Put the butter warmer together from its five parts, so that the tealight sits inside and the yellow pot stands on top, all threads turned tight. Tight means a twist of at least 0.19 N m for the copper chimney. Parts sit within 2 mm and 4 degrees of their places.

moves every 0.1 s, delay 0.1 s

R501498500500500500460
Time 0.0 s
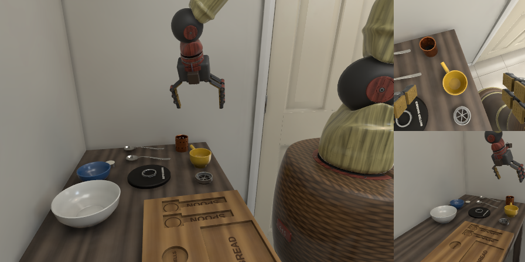C519 R503548448513587548599491490132e570420393

R494501500500500501460
R483505501500499503460
R470509502501498507500
R460512503502497512460
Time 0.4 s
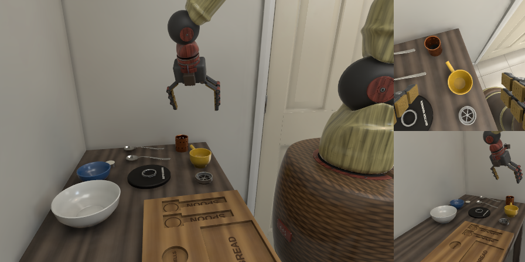C519 R497550448510587548599493490126e568421393

R457513503502495516460
R457513503501494519460
R459511503501494520460
R459510503501495519466
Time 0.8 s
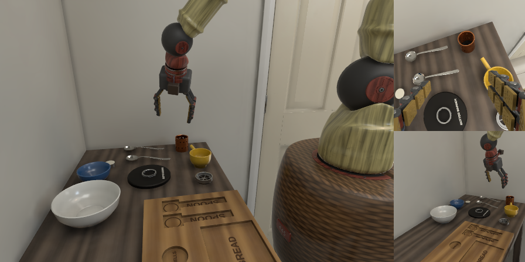C519 R478556450487586550599517497091e562425395

R458511502501495519500
R456512503500494519500
R455514502498495514500
R453514502497497507500
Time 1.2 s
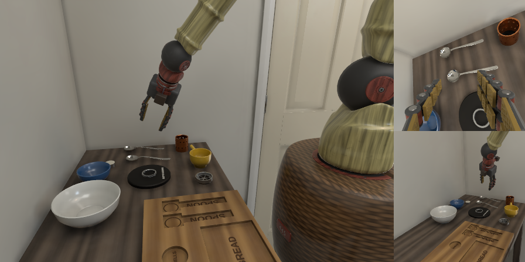C519 R459562451462579548591542504062e558433396

R456514503494498500500
R465511502492499495500
R473509503490499493500e463506514
R475508502489499491500
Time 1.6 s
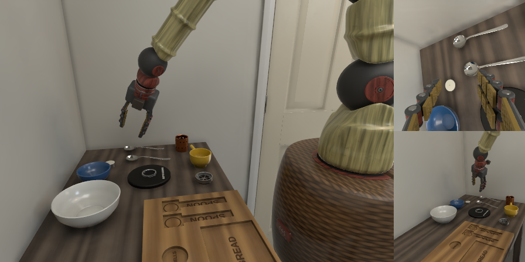C519 R441569452464584539592539501062e541438402

R474508501488499491500
R472513499488499489500
R471518500487499488500
R472522500486500488500
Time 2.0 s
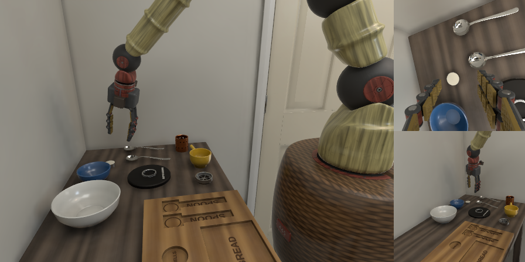C519 R428574453478595523597523496062e526444409

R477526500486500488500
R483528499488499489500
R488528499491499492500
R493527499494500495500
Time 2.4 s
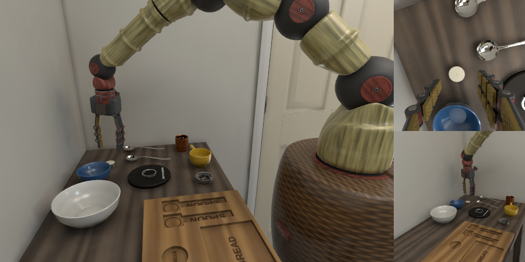C519 R418587453497600504600504494062e509464417

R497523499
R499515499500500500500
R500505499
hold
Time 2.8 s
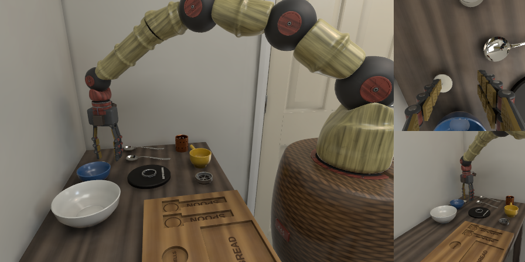C519 R416596453500600500600500494062e504476420

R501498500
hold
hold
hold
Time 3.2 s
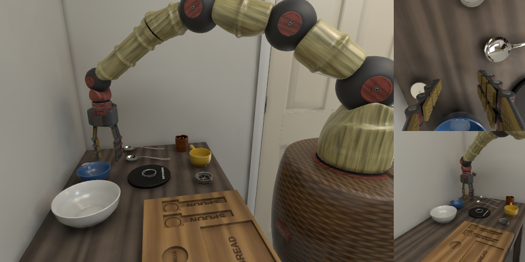C519 R416596453500600500600500494062e503476420

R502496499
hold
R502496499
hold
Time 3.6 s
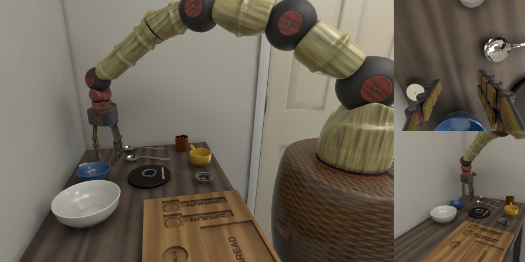C519 R416596453500600500600500494062e504476420

R502498499
R501498499500500500496
R498497499499503500500
R494496500499507501500
R493496500500512502500
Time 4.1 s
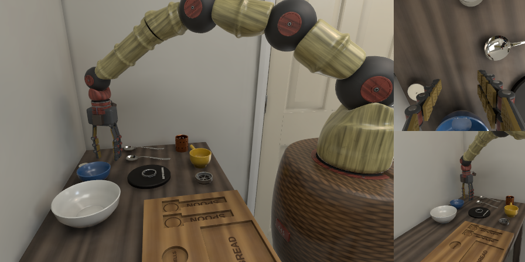C519 R415595453500600500600500490062e503476420

R494497500500515502500
R494497499499517502500
R494497499499518502500
R494497500499518503500
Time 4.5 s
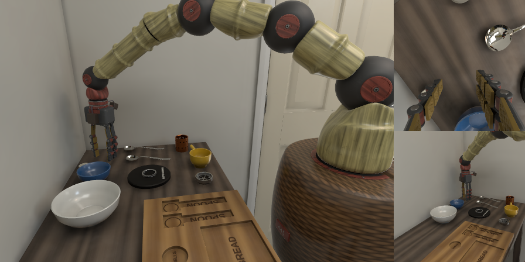C519 R412595453497600499594502467058e503478421

R494497499499518503500
R494497499499518502500
R494497498499518502500
R494497498498518502500
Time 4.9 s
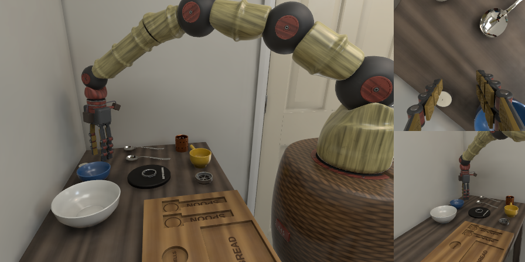C519 R408594453494600499582504443058e502479421

R494497498498518502500
R494498498498517502500
R494498497498517502500
R494498497498518502500
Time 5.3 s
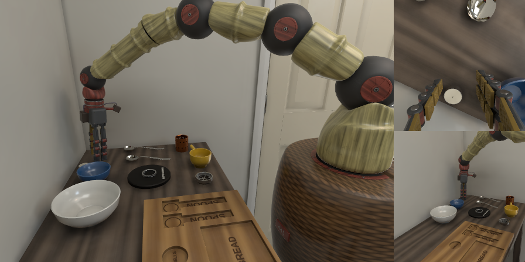C519 R405594453491600498563504423058e501480421

R493498497498518503500
R494498497498518503500
R495499497497518502500
R494499496497517502500
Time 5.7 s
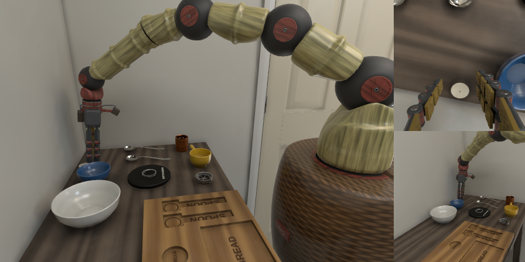C519 R402594452487599498539503408058e501481420

R493500496497516502500
R491501494498512501500
R490502492499506500500
R492501493500502501500
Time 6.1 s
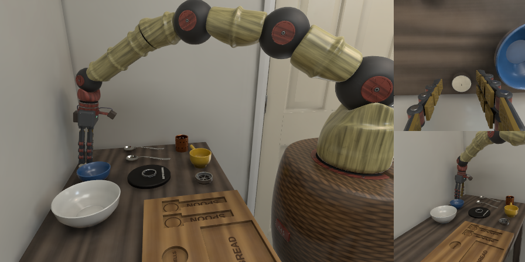C519 R397596450485599497519500402058e500483420

R498499496
hold
R502496500500500500500
hold
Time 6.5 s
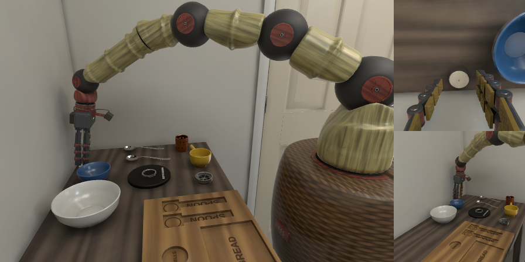C519 R396596449484599497518500402058e499485419

hold
R500505498
R499511498
R500513499
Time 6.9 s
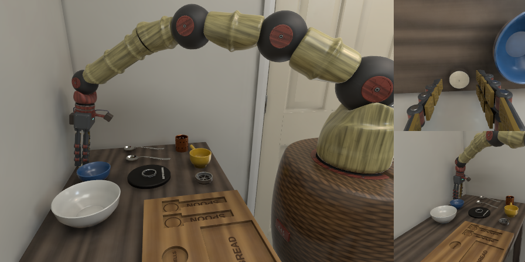C519 R395598449485599497518500402058e498486419

R500509499
R501504499
R501500499
hold
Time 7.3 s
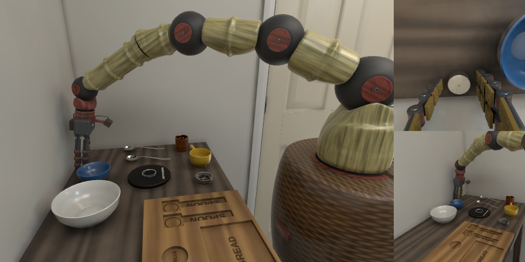C519 R395602449485599497518500402058e497490419

R502497499500500500475
hold
hold
hold
hold
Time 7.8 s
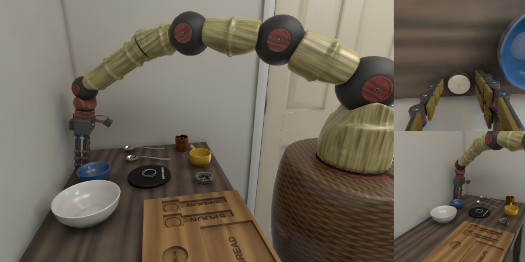C519 R395602449485599497518500402052e497490419

hold
hold
hold
hold
hold
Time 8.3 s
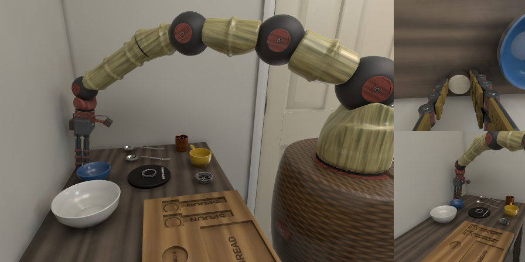C519 R395602449485599497518500402036e497490419

R501486500
R502472499
R506456498500499501500
R514451495500497500500
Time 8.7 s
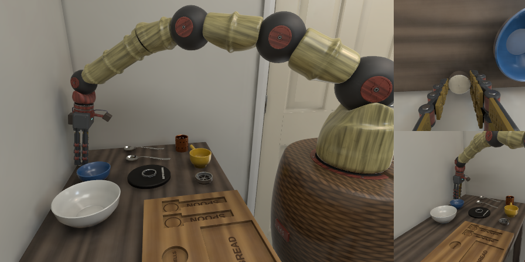C519 R395595449484599497518500402036e498487419

R526454492500496500500
R538465488500496499500
R547479485500495499500
R552489484500495499500
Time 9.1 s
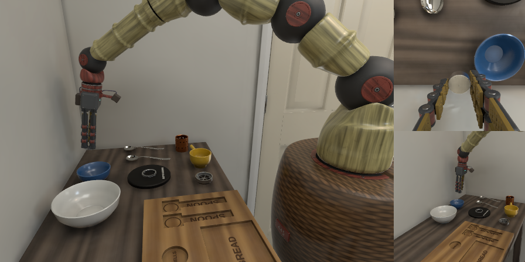C519 R407578445484599497524501403036e507466416

R554497484500495498500
R553498484499495499500
R553499483499495499500
R554500483500495499500
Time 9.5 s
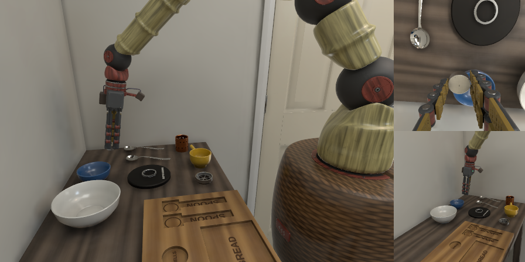C519 R430576438484599495531500405036e521449413

R550505484500496499500
R545512486500496499500
R532521490500496499500
R520527494
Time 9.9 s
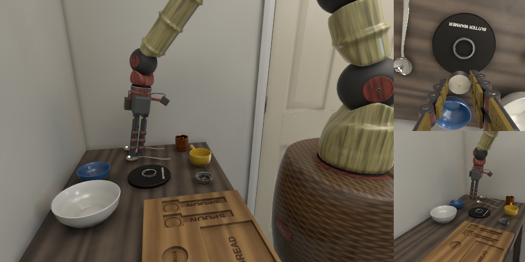C519 R450580432484599495537501407036e532440409

R510528497499499499500
R505523498
R502511499
hold
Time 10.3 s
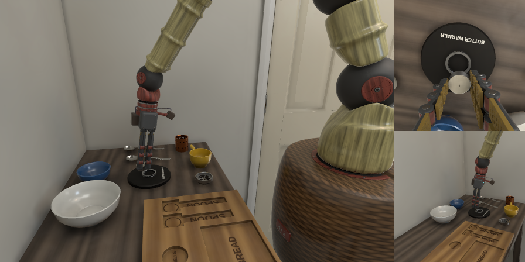C519 R454592431486599493539499408036e529444411

R502497499
hold
R502499500
R508501503
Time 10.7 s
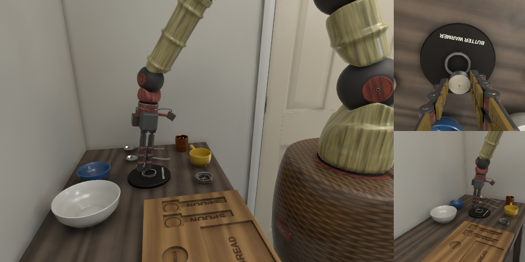C519 R454592431486599494539500408036e529444411

R515503506
R515505505
R510507503
R504507501501500500500
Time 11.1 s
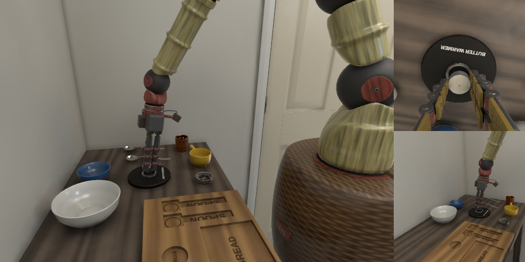C519 R459594433485599493539499408036e530444412

R501506500
R500504499
R501503499
R502502499
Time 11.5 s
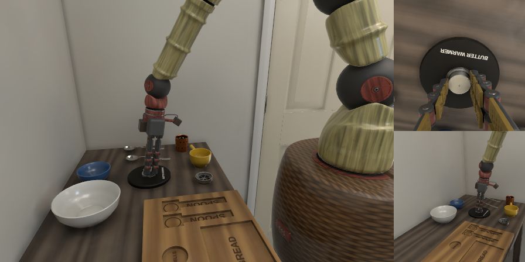C519 R459598433486599494539500408036e529446413

R502502499
hold
hold
R501500499500500500515
R501499499
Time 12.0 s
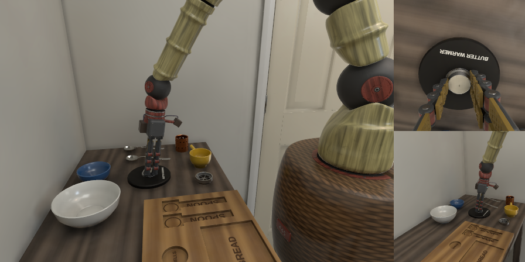C519 R459598433486599494539500408036e529447413

hold
hold
hold
hold
R502497500
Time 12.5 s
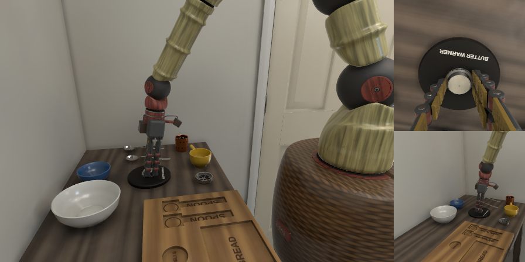C519 R459599433486599494539500408048e528447413

hold
hold
hold
R501487499500500500531
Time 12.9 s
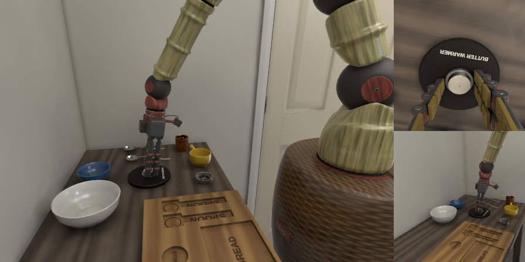C519 R459598433486599494539500408051e529447413

R502474500501500501500
R505461505504499503500
R509457511508498505500
R512460524512497506500
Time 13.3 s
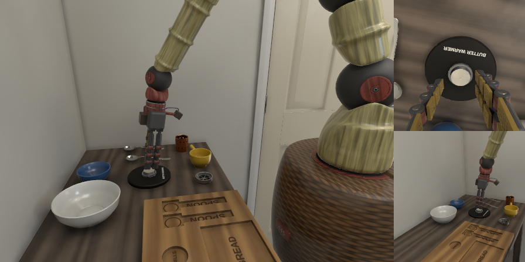C519 R460589434484599496539503408058e534440411

R515470536515496505500
R516483544517497503500
R517493546517497501500
R518498546512497497500
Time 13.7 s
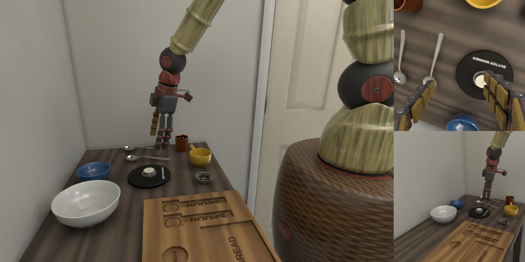C519 R466576449476596516543525413082e546432409

R519498548506497494500
R520498549499496490500
R521499547493496487500
R520500546489496487500
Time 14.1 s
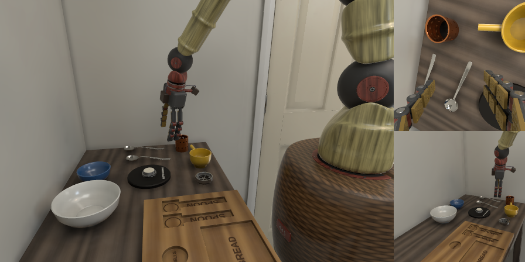C519 R473576469482596523550529418082e547433416

R520503543488495489500
R517510536489496492500
R514518528491498495500
R509521517495499497500
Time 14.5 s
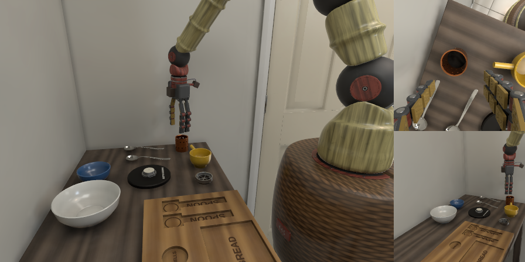C519 R481578488497600505558505419082e543440433

R505518509
R503509502
R502501500
hold
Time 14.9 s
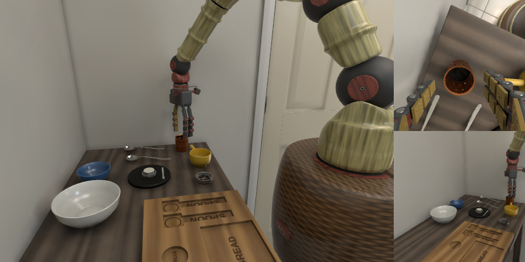C519 R483587493500600499559499420082e540447440

R501498500
R501500500
R501509499
R501517499
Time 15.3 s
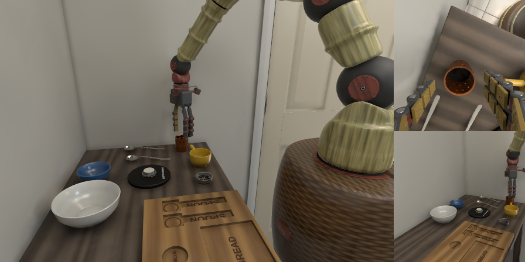C519 R483586494500600500559500419082e540447440

R501521499
R501518499
R501509498
hold
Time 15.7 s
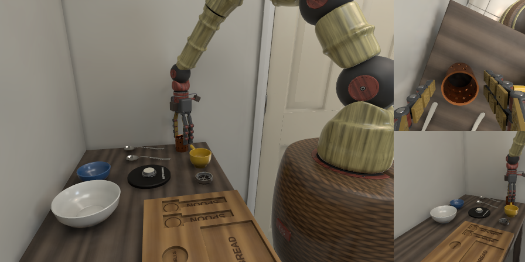C519 R483595494500600500559500419082e538452442

R501497499
R501498499500500500464
hold
hold
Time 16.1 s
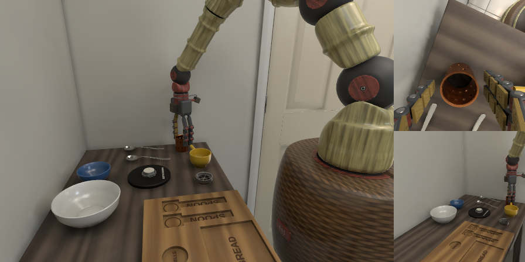C519 R483596493500600500559500419082e537452442

hold
hold
hold
hold
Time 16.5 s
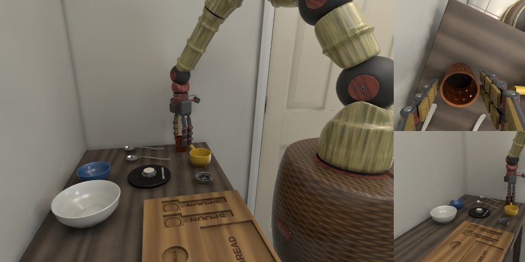C519 R483596493500600500559500419066e537452442

hold
hold
hold
hold
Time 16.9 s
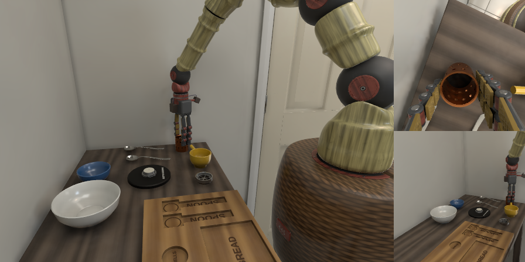C519 R483596493500600500559500419056e537452442

hold
R502486500
R501473499500499500500
R499458495500495500500
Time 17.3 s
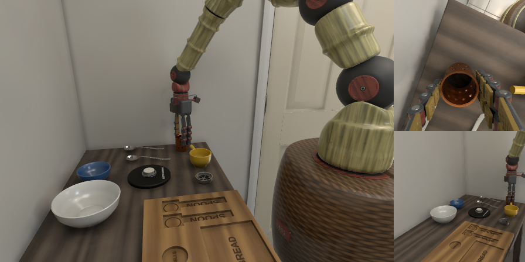C519 R483594493500600500559500419056e538451442

R498451488500492500500
R493453477500488500500
R488462465500485500500
R485478456500483500500
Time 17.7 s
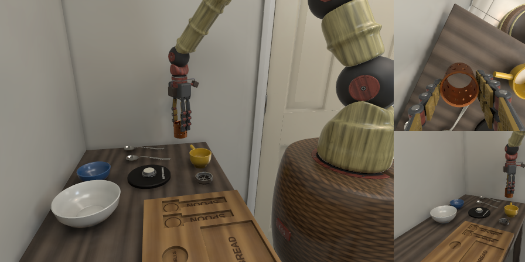C519 R481576488500600500568500427056e543441434

R483489451500483500500
R482496449499484500500
R482497449499484500500
R483497449499483500500
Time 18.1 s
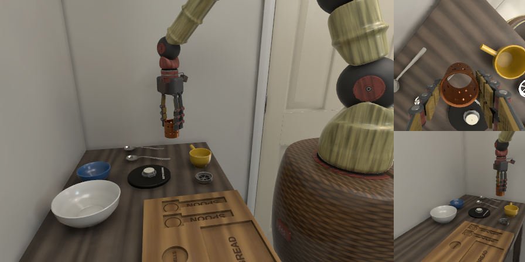C519 R474571468500600501584500446056e542435422

R483497449500483501500
R483498448499484501500
R483498449499484500500
R483502451499484500500
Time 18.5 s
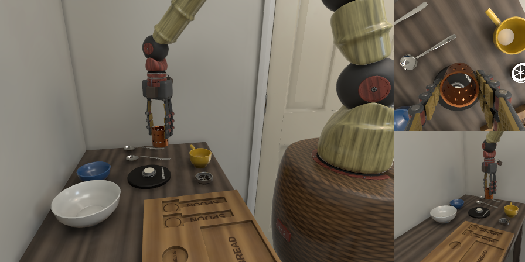C519 R466571446500600501595500469056e539434412

R485508455499486500500
R489517466500489501500
R493524479500492501500
R498526490
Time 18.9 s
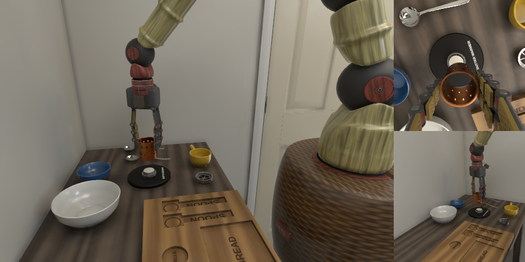C519 R459575427500600501599500489056e534435404

R500522497499499500500
R501511499
hold
hold
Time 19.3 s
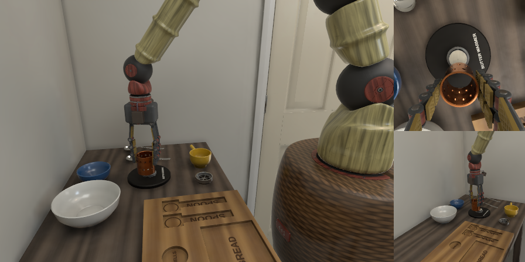C519 R458585425501600500600499493056e529440404

hold
R501500509
R501502518
R502504520
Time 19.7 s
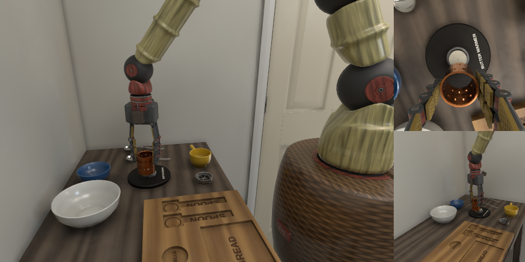C519 R458585426500600500600500493056e529441405

R502506516
R502506508
R501506502501500501500
R501505499
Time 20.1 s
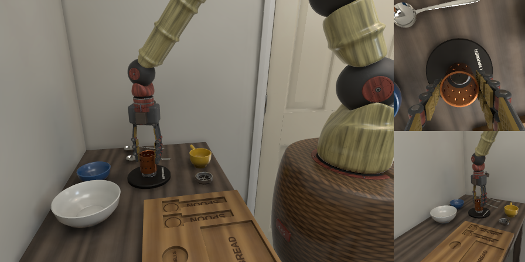C519 R458588433500600499600499493056e527443409

R502504498
R502502499
R501502500
hold
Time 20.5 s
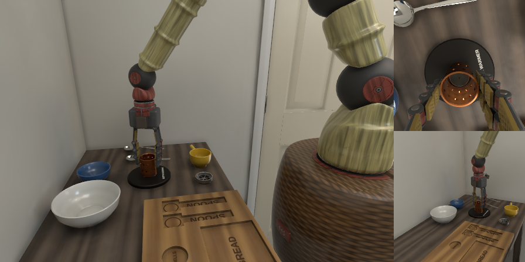C519 R458591433500600500600500493056e526444409

hold
R501500500500516500500
R501499499500533500500
R501499499500544500500
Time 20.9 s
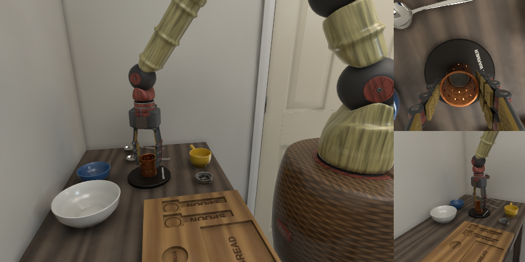C519 R458591433500600500599500484056e526445410

R501499499500549500500
R501499499500551500500
R501499499499551501500
R502499499499552501500
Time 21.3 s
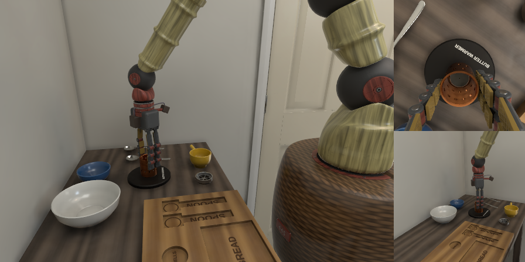C519 R458591433500600500564500423056e526445409

R502499499500552500500
R502499499500551500500
R502499499499551501500
R502499499499552501500
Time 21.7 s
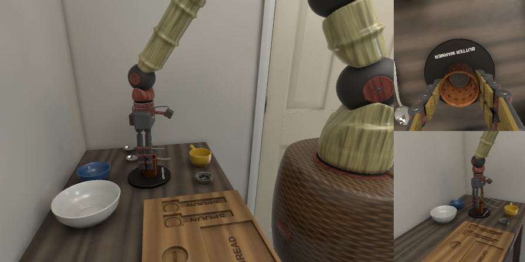C519 R458591433500600500492500400056e526445409

R502499498499552500500
R501499498499551500500
R501499498499551501500
R501499498499552501500
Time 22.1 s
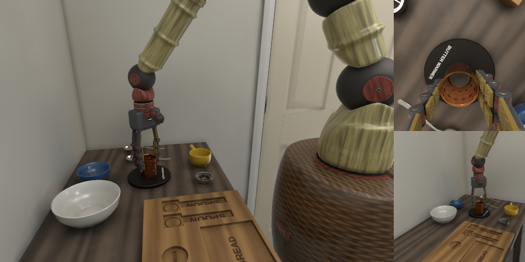C519 R458591433500600501424501435056e526445409

R501499498499552501500
R501499498499552501500
R501499498499551501500
R501499498500551502500
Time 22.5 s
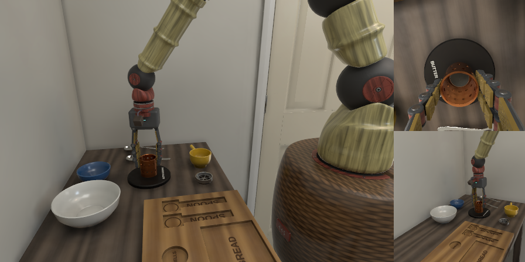C519 R458591433501600500400501508056e526445409

R501499498500552502500
R500499498500552501500
R500499498500552501500
R500499498500551501500
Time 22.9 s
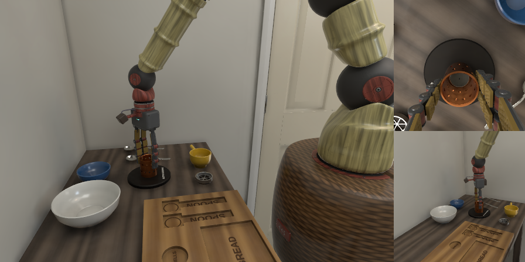C519 R458592433501600500434500575056e526445410

R500500498500548501511
R500500498500530501500
R500500499500511501500
hold
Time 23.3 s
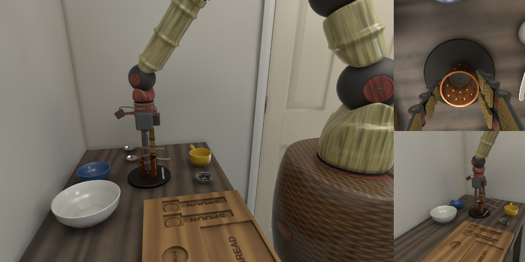C519 R458592433501600500493500600056e526446410

hold
hold
R502497500500497501500
R501497499500483500500
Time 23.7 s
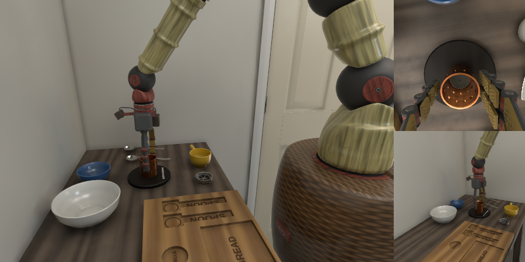C519 R458592433500600500494500600067e526446410

R501498499501467500500
R501498499501455500500
R501498499500449500500
R501498500500447500500
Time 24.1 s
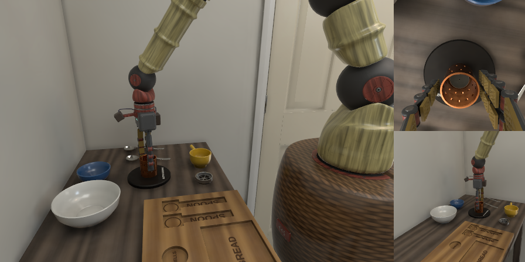C519 R458592433500600500452500588067e526446409

R502498500500447500500
R502498499500447500500
R501498499500447500500
R501498499501447500500
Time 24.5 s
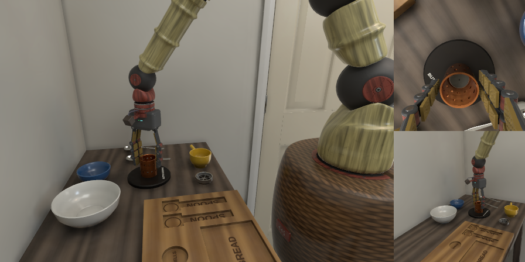C519 R458592433500600500404500527067e526445410

R501499499501447500500
R501499499500446500500
R501498500500446500500
R501498500500447500500
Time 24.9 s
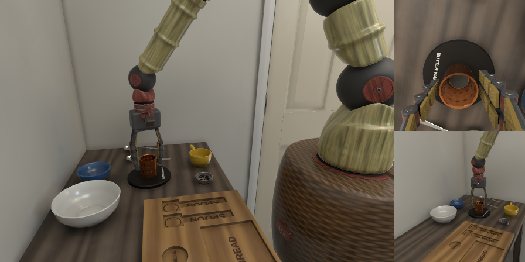C519 R458592432500600500414500449067e526446409

R502498499501447500500
R502498499501447500500
R501498499500447500500
R501498500500447500500
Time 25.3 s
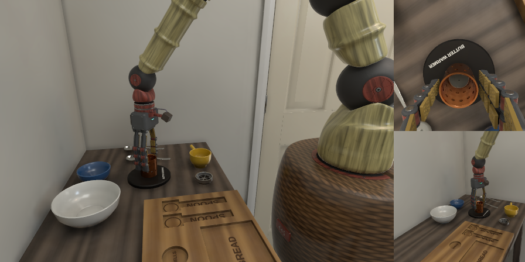C519 R458592433500600500478500403067e526446409

R501498500501447500500
R501498499501447500500
R501498499500446500500
R501498499500446500500
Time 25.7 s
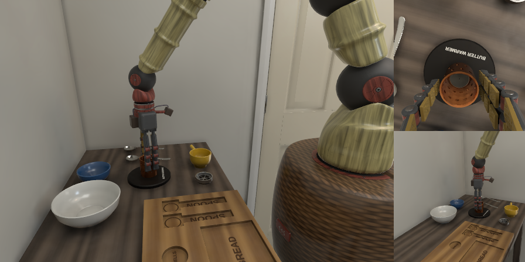C519 R458592433500600500555500416067e526446409

R501498500500447500500
R502499499501447500500
R502499499501451500500
R501498499500469500500
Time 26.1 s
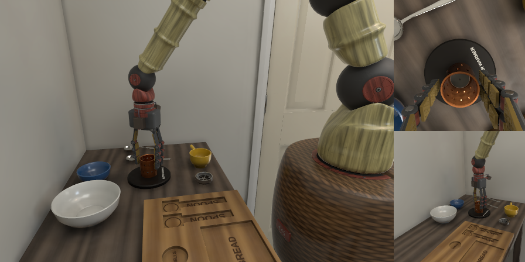C519 R458592433500600500598500482067e526446409

hold
hold
R502498499500500500479
hold
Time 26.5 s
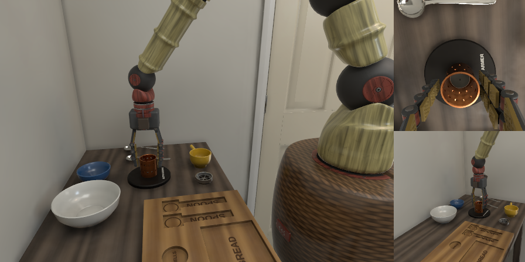C519 R458592433500600500600500510067e526446410

hold
hold
hold
hold
hold
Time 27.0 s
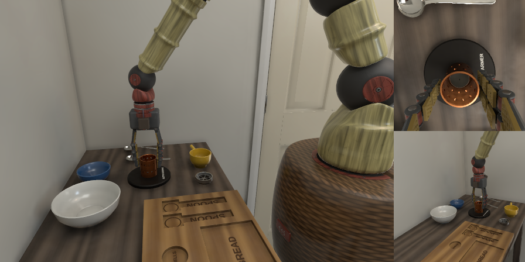C519 R458592433500600500600500510059e526446409

hold
hold
hold
hold
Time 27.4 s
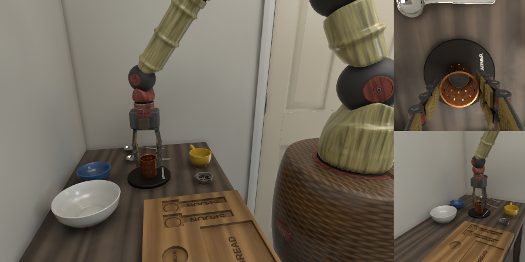C519 R458592433500600500600500510056e526446410

hold
R501499499500517501500
R501499499500534501500
R501499499500544501500
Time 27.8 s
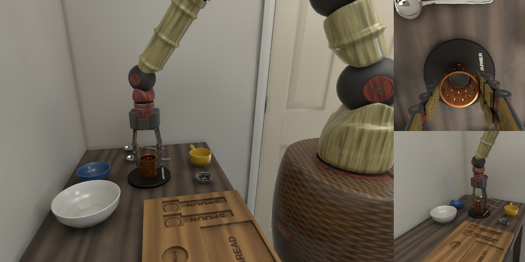C519 R458592433500600500600500500056e526446410

R501499499500550501500
R501499499500552501500
R501499499500552501500
R501499499500553501500
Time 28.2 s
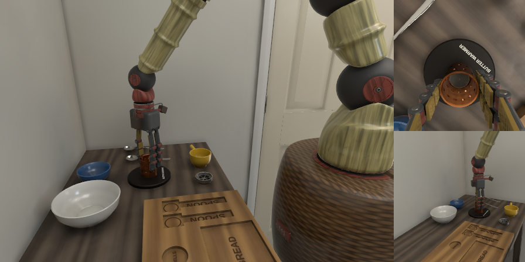C519 R458592433500600500575500434056e526446409

R501499499500553501500
R501499499500552501500
R501499499500552501500
R502499499500552500500
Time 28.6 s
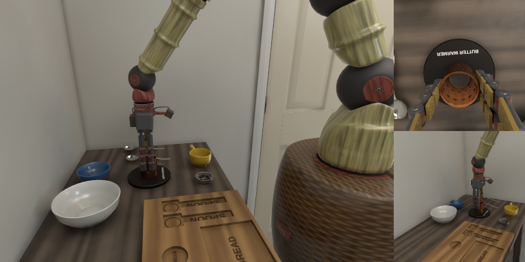C519 R458592433500600500505500400056e526446410

R502499499500553500500
R501499498500553500500
R501499498500552500500
R501499498500552501500
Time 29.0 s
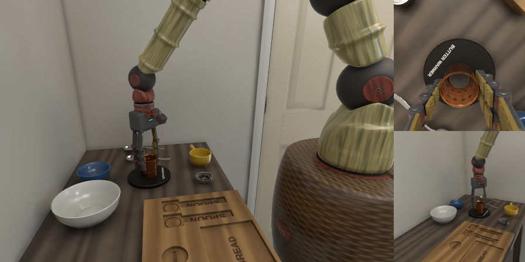C519 R458592433500600500432500426056e526446409

R501499498500552501500
R501499498500553501500
R501499498499553501500
R501499498499552501500
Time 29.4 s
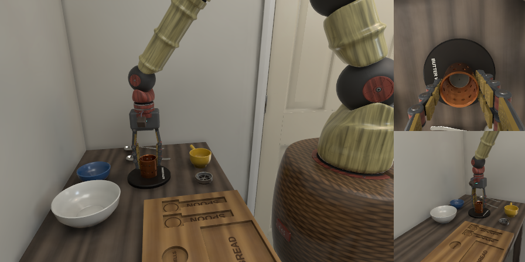C519 R458592433500600501400501497056e526446409

R501499498500552501500
R501499498500552501500
R500499498500551501500
R500499498500545501500
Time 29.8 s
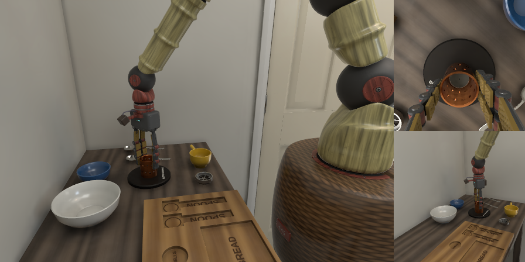C519 R458592433501600500427500569056e526446409

R500499498500536501500
R500499498500528501500
R500499498500522501500
R500499498500516501500
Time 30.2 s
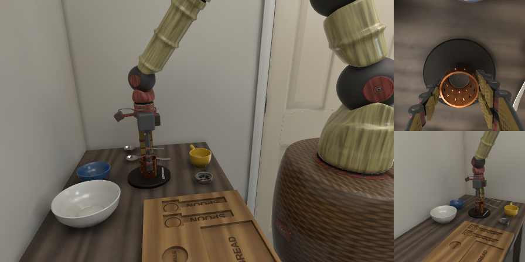C519 R458592433501600500476500597056e526447409

R500499498500512501500
R500499498500507501500
hold
hold
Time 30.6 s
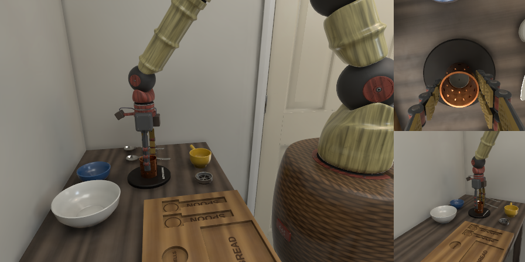C519 R458592433501600500493500600056e526447409

R501498499500500500500
hold
hold
hold
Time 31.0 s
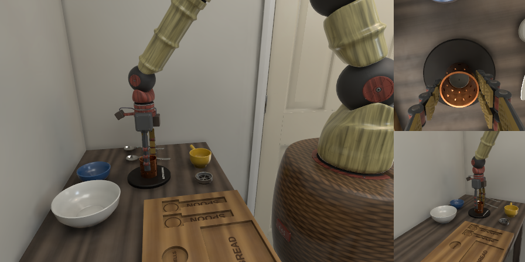C519 R458592433501600500493500600056e526446410

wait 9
R501498499500500500515
hold
hold
hold
hold
hold
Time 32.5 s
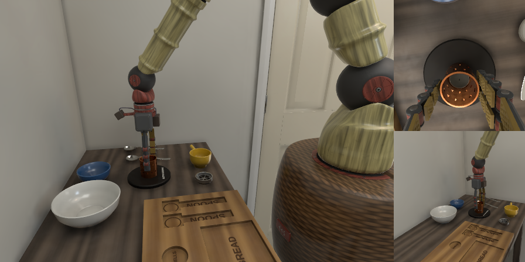C519 R458592433501600500493500600063e526446410

hold
hold
hold
hold
R501487499500501501509
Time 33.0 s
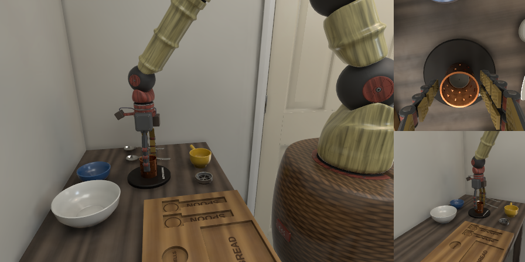C519 R458592433501600500493500600071e526446410

R502475499500501502500
R507463498500500505500
R515460497498499507500
R522466497497499512500
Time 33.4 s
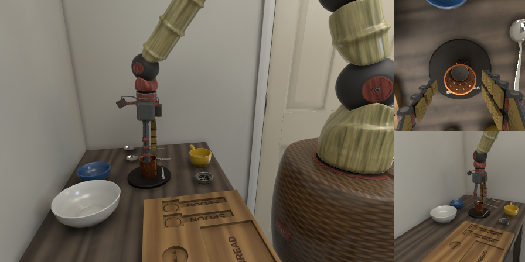C519 R460581432495600499494500600079e532440408

R528480497496499515500
R531491497496499517500
R531496497496499517500
R532499497497499516500
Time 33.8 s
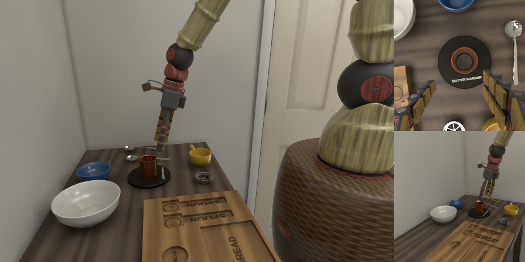C519 R472574431472596494492504600080e551429406

R531500497498500516500
R532500496498500515500
R536500496499499514500e538509489
R539503497500499511500
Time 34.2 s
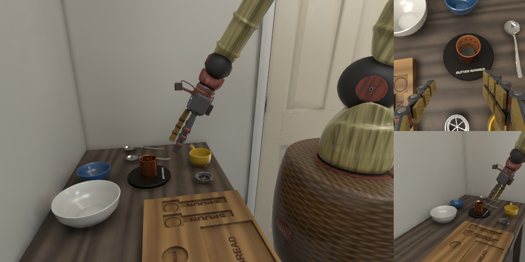C519 R486574430451587490490505599080e572432402

R542508497502499505500e526504490
R540514496503499502500e514501495
R534521497e502502503
R526527498502500499500
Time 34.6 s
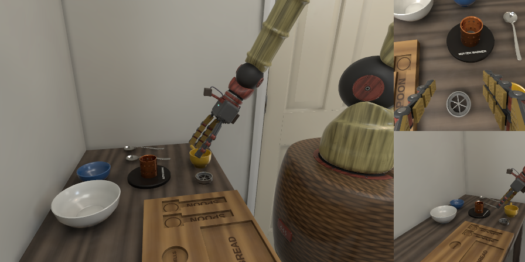C519 R503579429444582492489502599080e583434397

R518529499e493513509
R512526499
R508523500501500500500
R505515500
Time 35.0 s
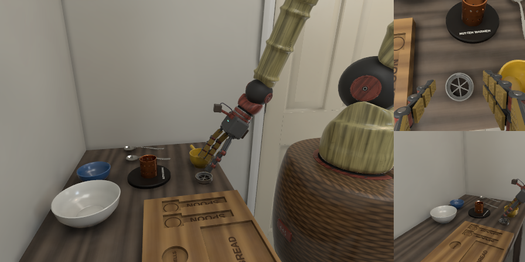C519 R510592428444583493489501599080e581439401

R503505499
hold
hold
hold
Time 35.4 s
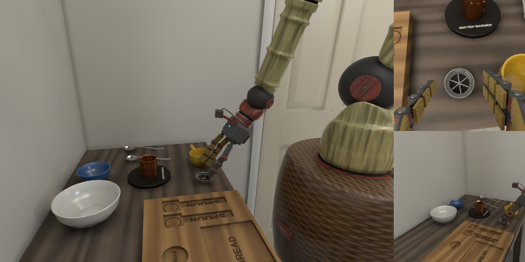C519 R510595428444583494489500599080e581443402

R497506499
R494513499
R494514499
R495511499
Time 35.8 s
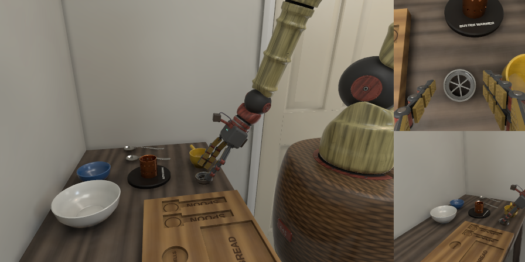C519 R508599428444583494489500599080e579446403

R498506499
hold
hold
R502498500500500500468
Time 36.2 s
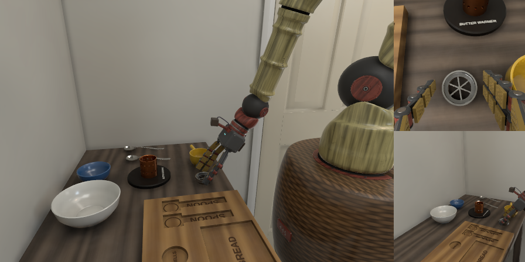C519 R507601428444583494489500599080e577449404

hold
hold
hold
hold
hold
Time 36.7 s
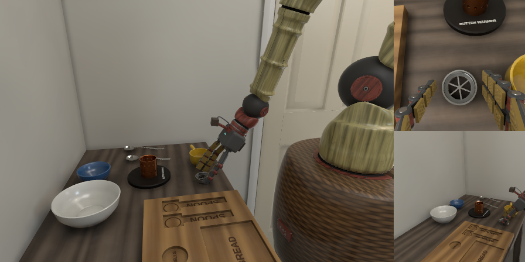C519 R507601428444583494489500599075e577449404

hold
hold
hold
hold
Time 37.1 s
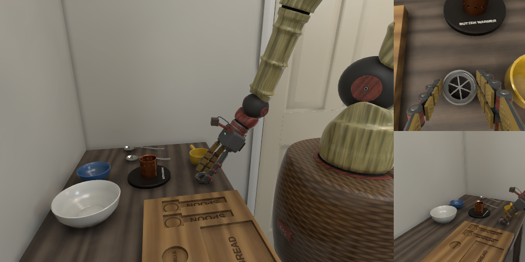C519 R507601428444583494488500599058e577449404

hold
hold
R501488499
R500477500
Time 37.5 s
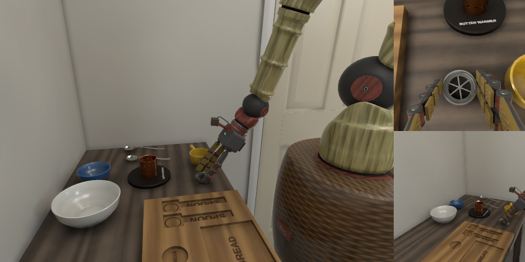C519 R507601428444583494488500599058e577449404

R498465500500499500500
R495457500
R485456502499498500500
R474461504499497500500
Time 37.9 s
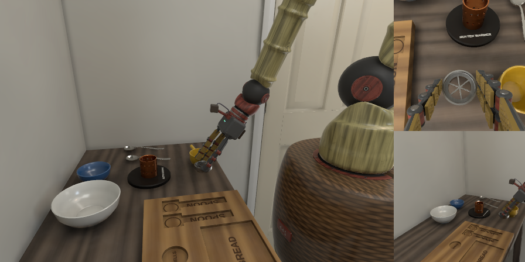C519 R506588428444583494488499599058e581438400

R464471507500497500500
R457480509500498501500
R454487509499498501500
R455491508500498501500
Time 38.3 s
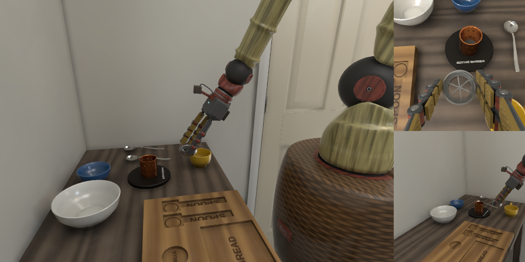C519 R491575431445583492485500599058e574430403

R457496508500498501500
R462499507500498501500
R476506504
R490511501
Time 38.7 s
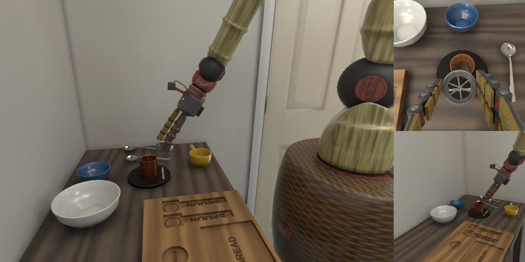C519 R472575434446583489481500598058e561432409

R499507499
R502501499
hold
hold
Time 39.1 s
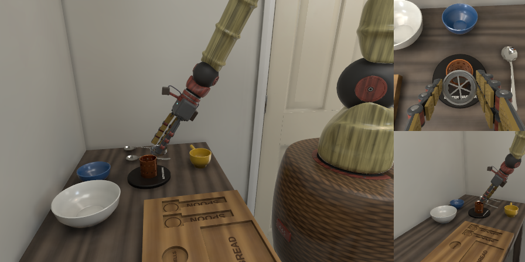C519 R469578435445583489481500598058e558435410

hold
hold
R493499498
R485500496
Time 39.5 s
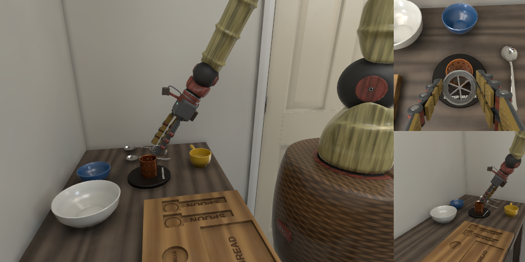C519 R469578435445583489481500598058e558435410

R480502495
R481502496
R488504497
R496505498
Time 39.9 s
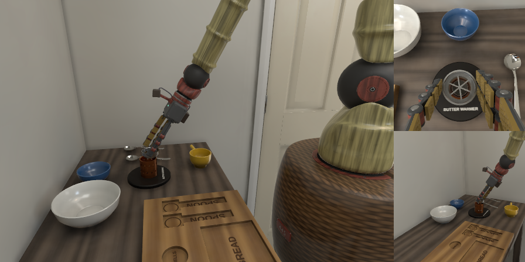C519 R461580433446583489481500598058e552437411

R501505499
R501502500
R502502499
R502503499
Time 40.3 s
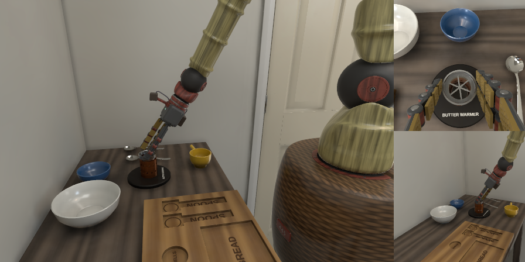C519 R459583433445583489481500598058e550440411

R501503499
R501502499
hold
hold
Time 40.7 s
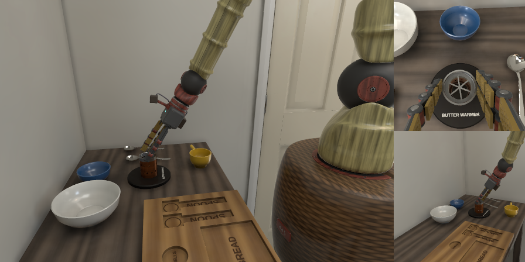C519 R459584433445583489481500598058e550441411

R501498500500500500515
hold
R501497499
hold
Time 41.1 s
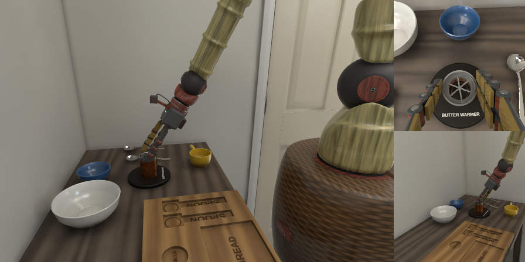C519 R459585433445583490481500598058e550441411

hold
hold
hold
hold
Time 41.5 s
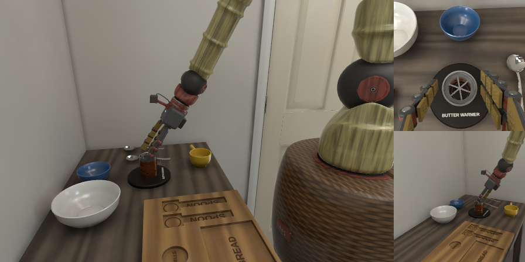C519 R459584433445583490481500598073e550441411

R505487500500500500533
R510474501
R520465506500504501500
R531466511500509501500
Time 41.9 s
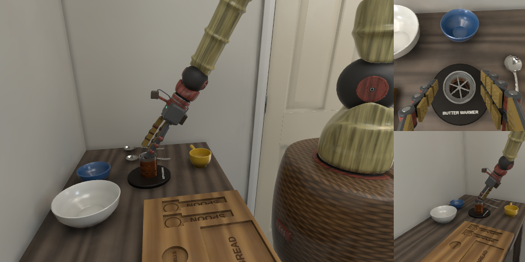C519 R461579433445583490481500598074e553437410

R542479516500512501500
R548494521499514501500
R550505523499515500500
R549509524500515500500
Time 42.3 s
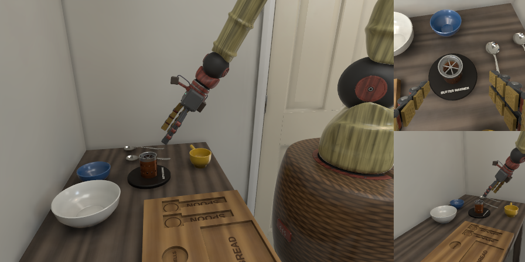C519 R477570440442582499498500600103e569430405

R549511523501515500500
R547513522501515500500
R540519518500513500500
R530525513500510500500
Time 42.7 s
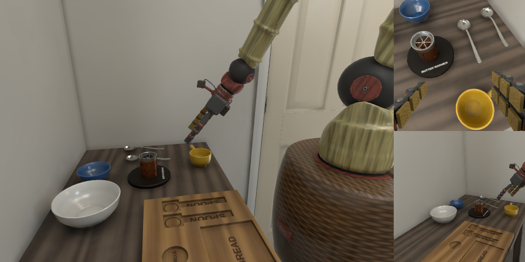C519 R498575450442581512520500598106e581433402

R519526508501506500500
R511521505
R506512502
hold
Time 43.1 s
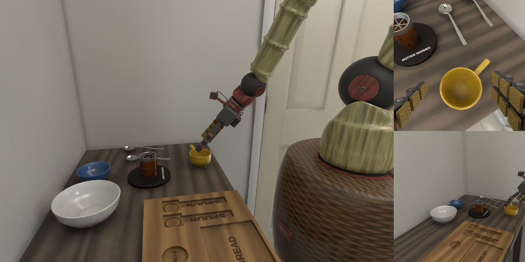C519 R506586454443581517529500596106e583442401

hold
hold
R498507500
R495515501
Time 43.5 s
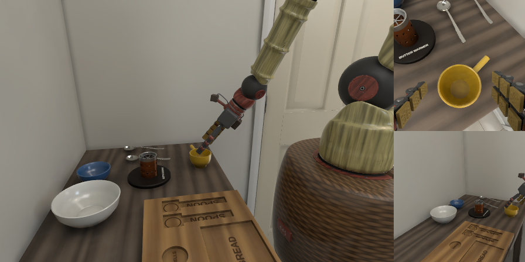C519 R507587455444581517529500596106e583443401

R494518501
R495514502
R499508500
R501501499
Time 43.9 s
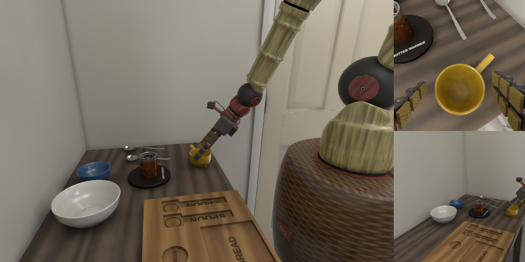C519 R504594455444581517529500596106e580449404

hold
R501498499500500500466
hold
R501499500
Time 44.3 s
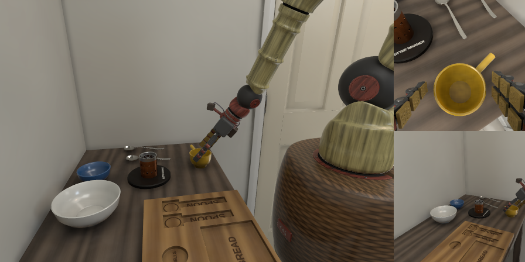C519 R504595455444581517529500596106e580450404

hold
hold
hold
hold
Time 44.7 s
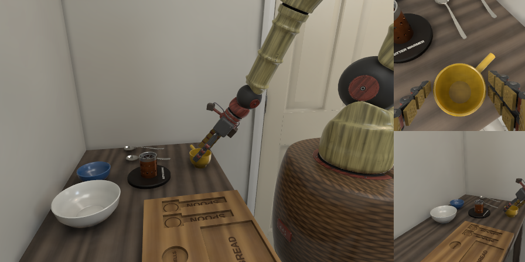C519 R504595455444581517529500596091e580450404

hold
hold
hold
hold
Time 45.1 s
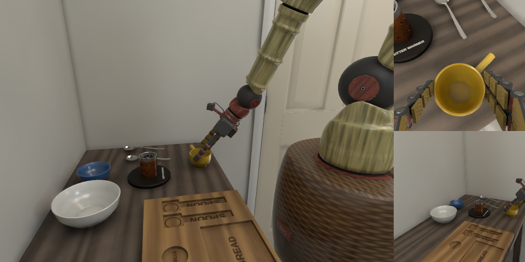C519 R504595455444581517529500596082e580450404

hold
R501487499
R501474499500499500500
R498461498500493500500
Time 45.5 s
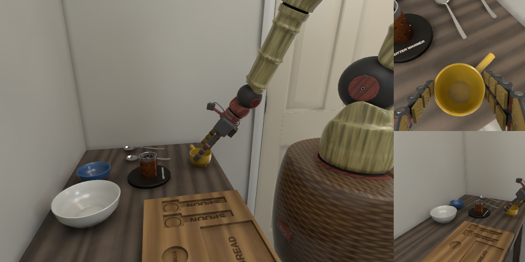C519 R504593455444581517529500596082e581448404

R495454495500488500500
R486454490500485500500
R476461484500483500500
R466475477499482500500
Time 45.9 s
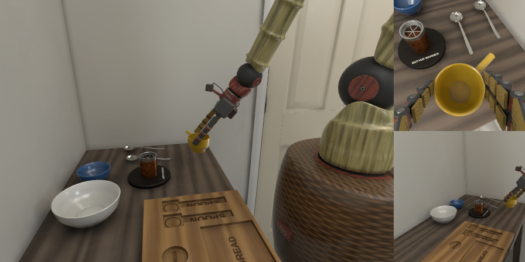C519 R501576453442581509515499599082e581433403

R460487472499482500500
R460494471500483501500
R464495474500486502500
R473496479499491501500
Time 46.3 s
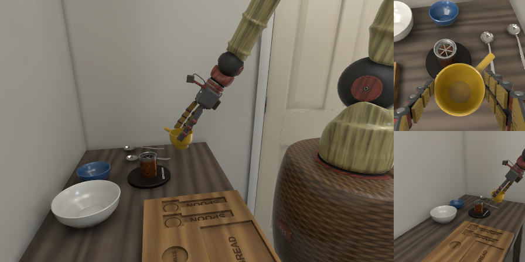C519 R485570442442582494489500599082e572429406

R482496486500496501500
R491496492
hold
hold
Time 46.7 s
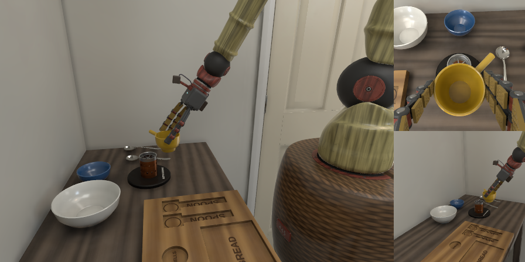C519 R476569436443581489481500598082e568430406

hold
R491500498
R482500496
R478500495
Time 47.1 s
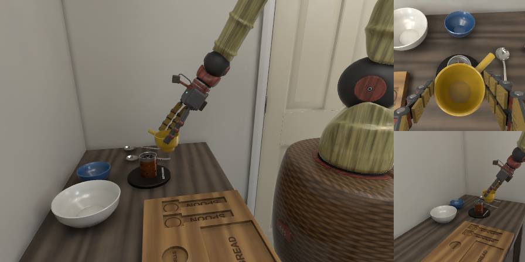C519 R474569436442581489481500598082e567430407

R478499494
R479499494
R480500495
R485502497
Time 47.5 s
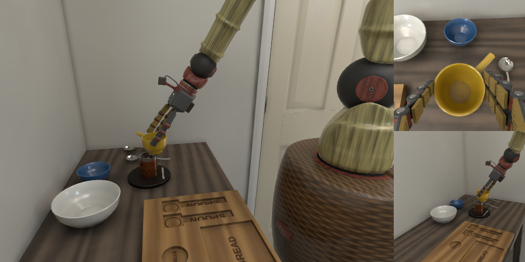C519 R464570434443581489481500598082e560432408

R491504497
R497505498
R501503499
R502502500
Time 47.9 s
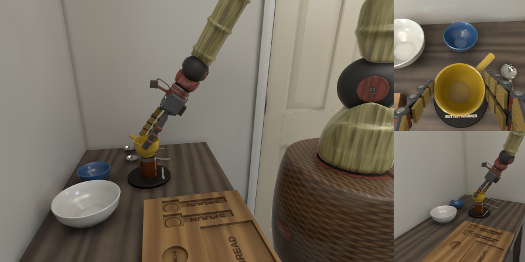C519 R459573433442581489481500598082e556435408

R502503500
R501503500
R501502499
hold
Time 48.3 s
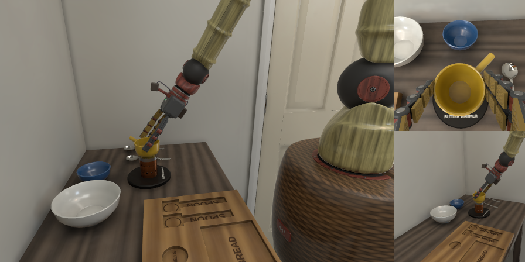C519 R459575433442581489481500598082e555436409

R502499499
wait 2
R501499499500500500515
R501498499
hold
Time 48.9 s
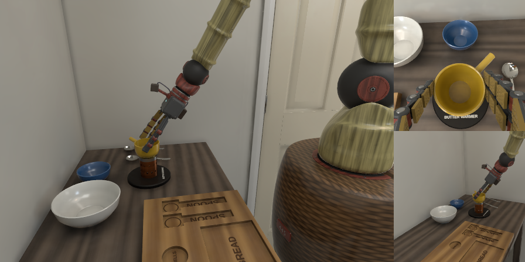C519 R459575433442581489481500598082e555436409

hold
hold
hold
hold
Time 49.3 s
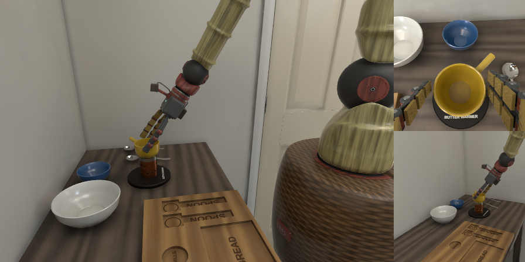C519 R459575433442581489481500598097e555436409

hold
R506490500500500500515
R511481501
R516471502
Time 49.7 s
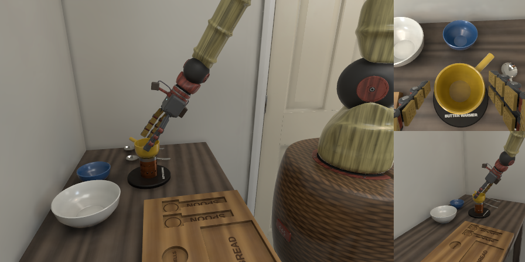C519 R460573433442581489481500598097e556435409

R519465502
R521460503
R521459504
R520461503
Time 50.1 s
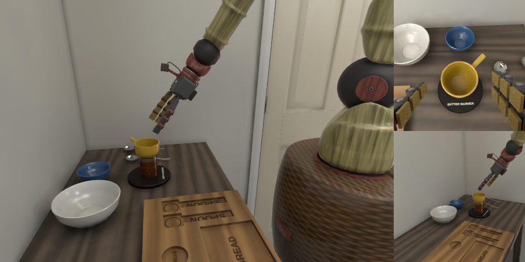C519 R468558435442581489482500598110e566426405

R519465503
R515473501
R510480501
R505489500
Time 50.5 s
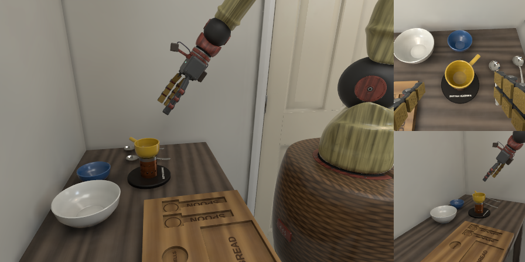C519 R475544436442581489481500598112e577418399

hold
R501499500
hold
hold
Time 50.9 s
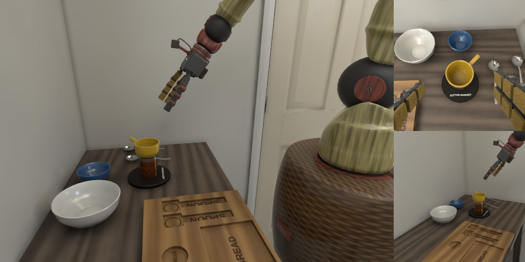C519 R475543436442581489481500598112e579417399

hold
hold
hold
hold
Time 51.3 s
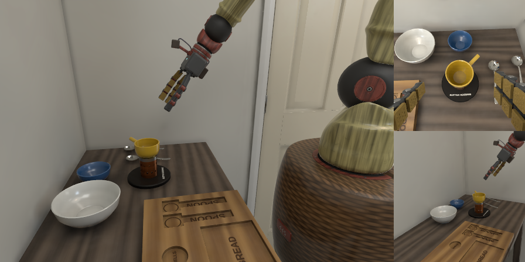C519 R475543436442581489481500598112e579417399

hold
hold
hold
hold
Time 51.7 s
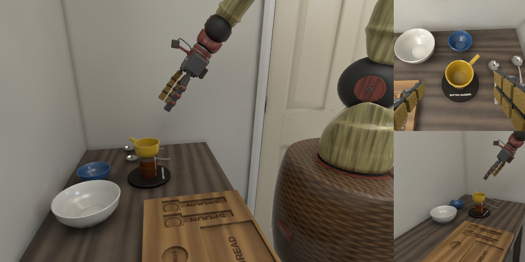C519 R475543436442581489481500598112e579417399

done
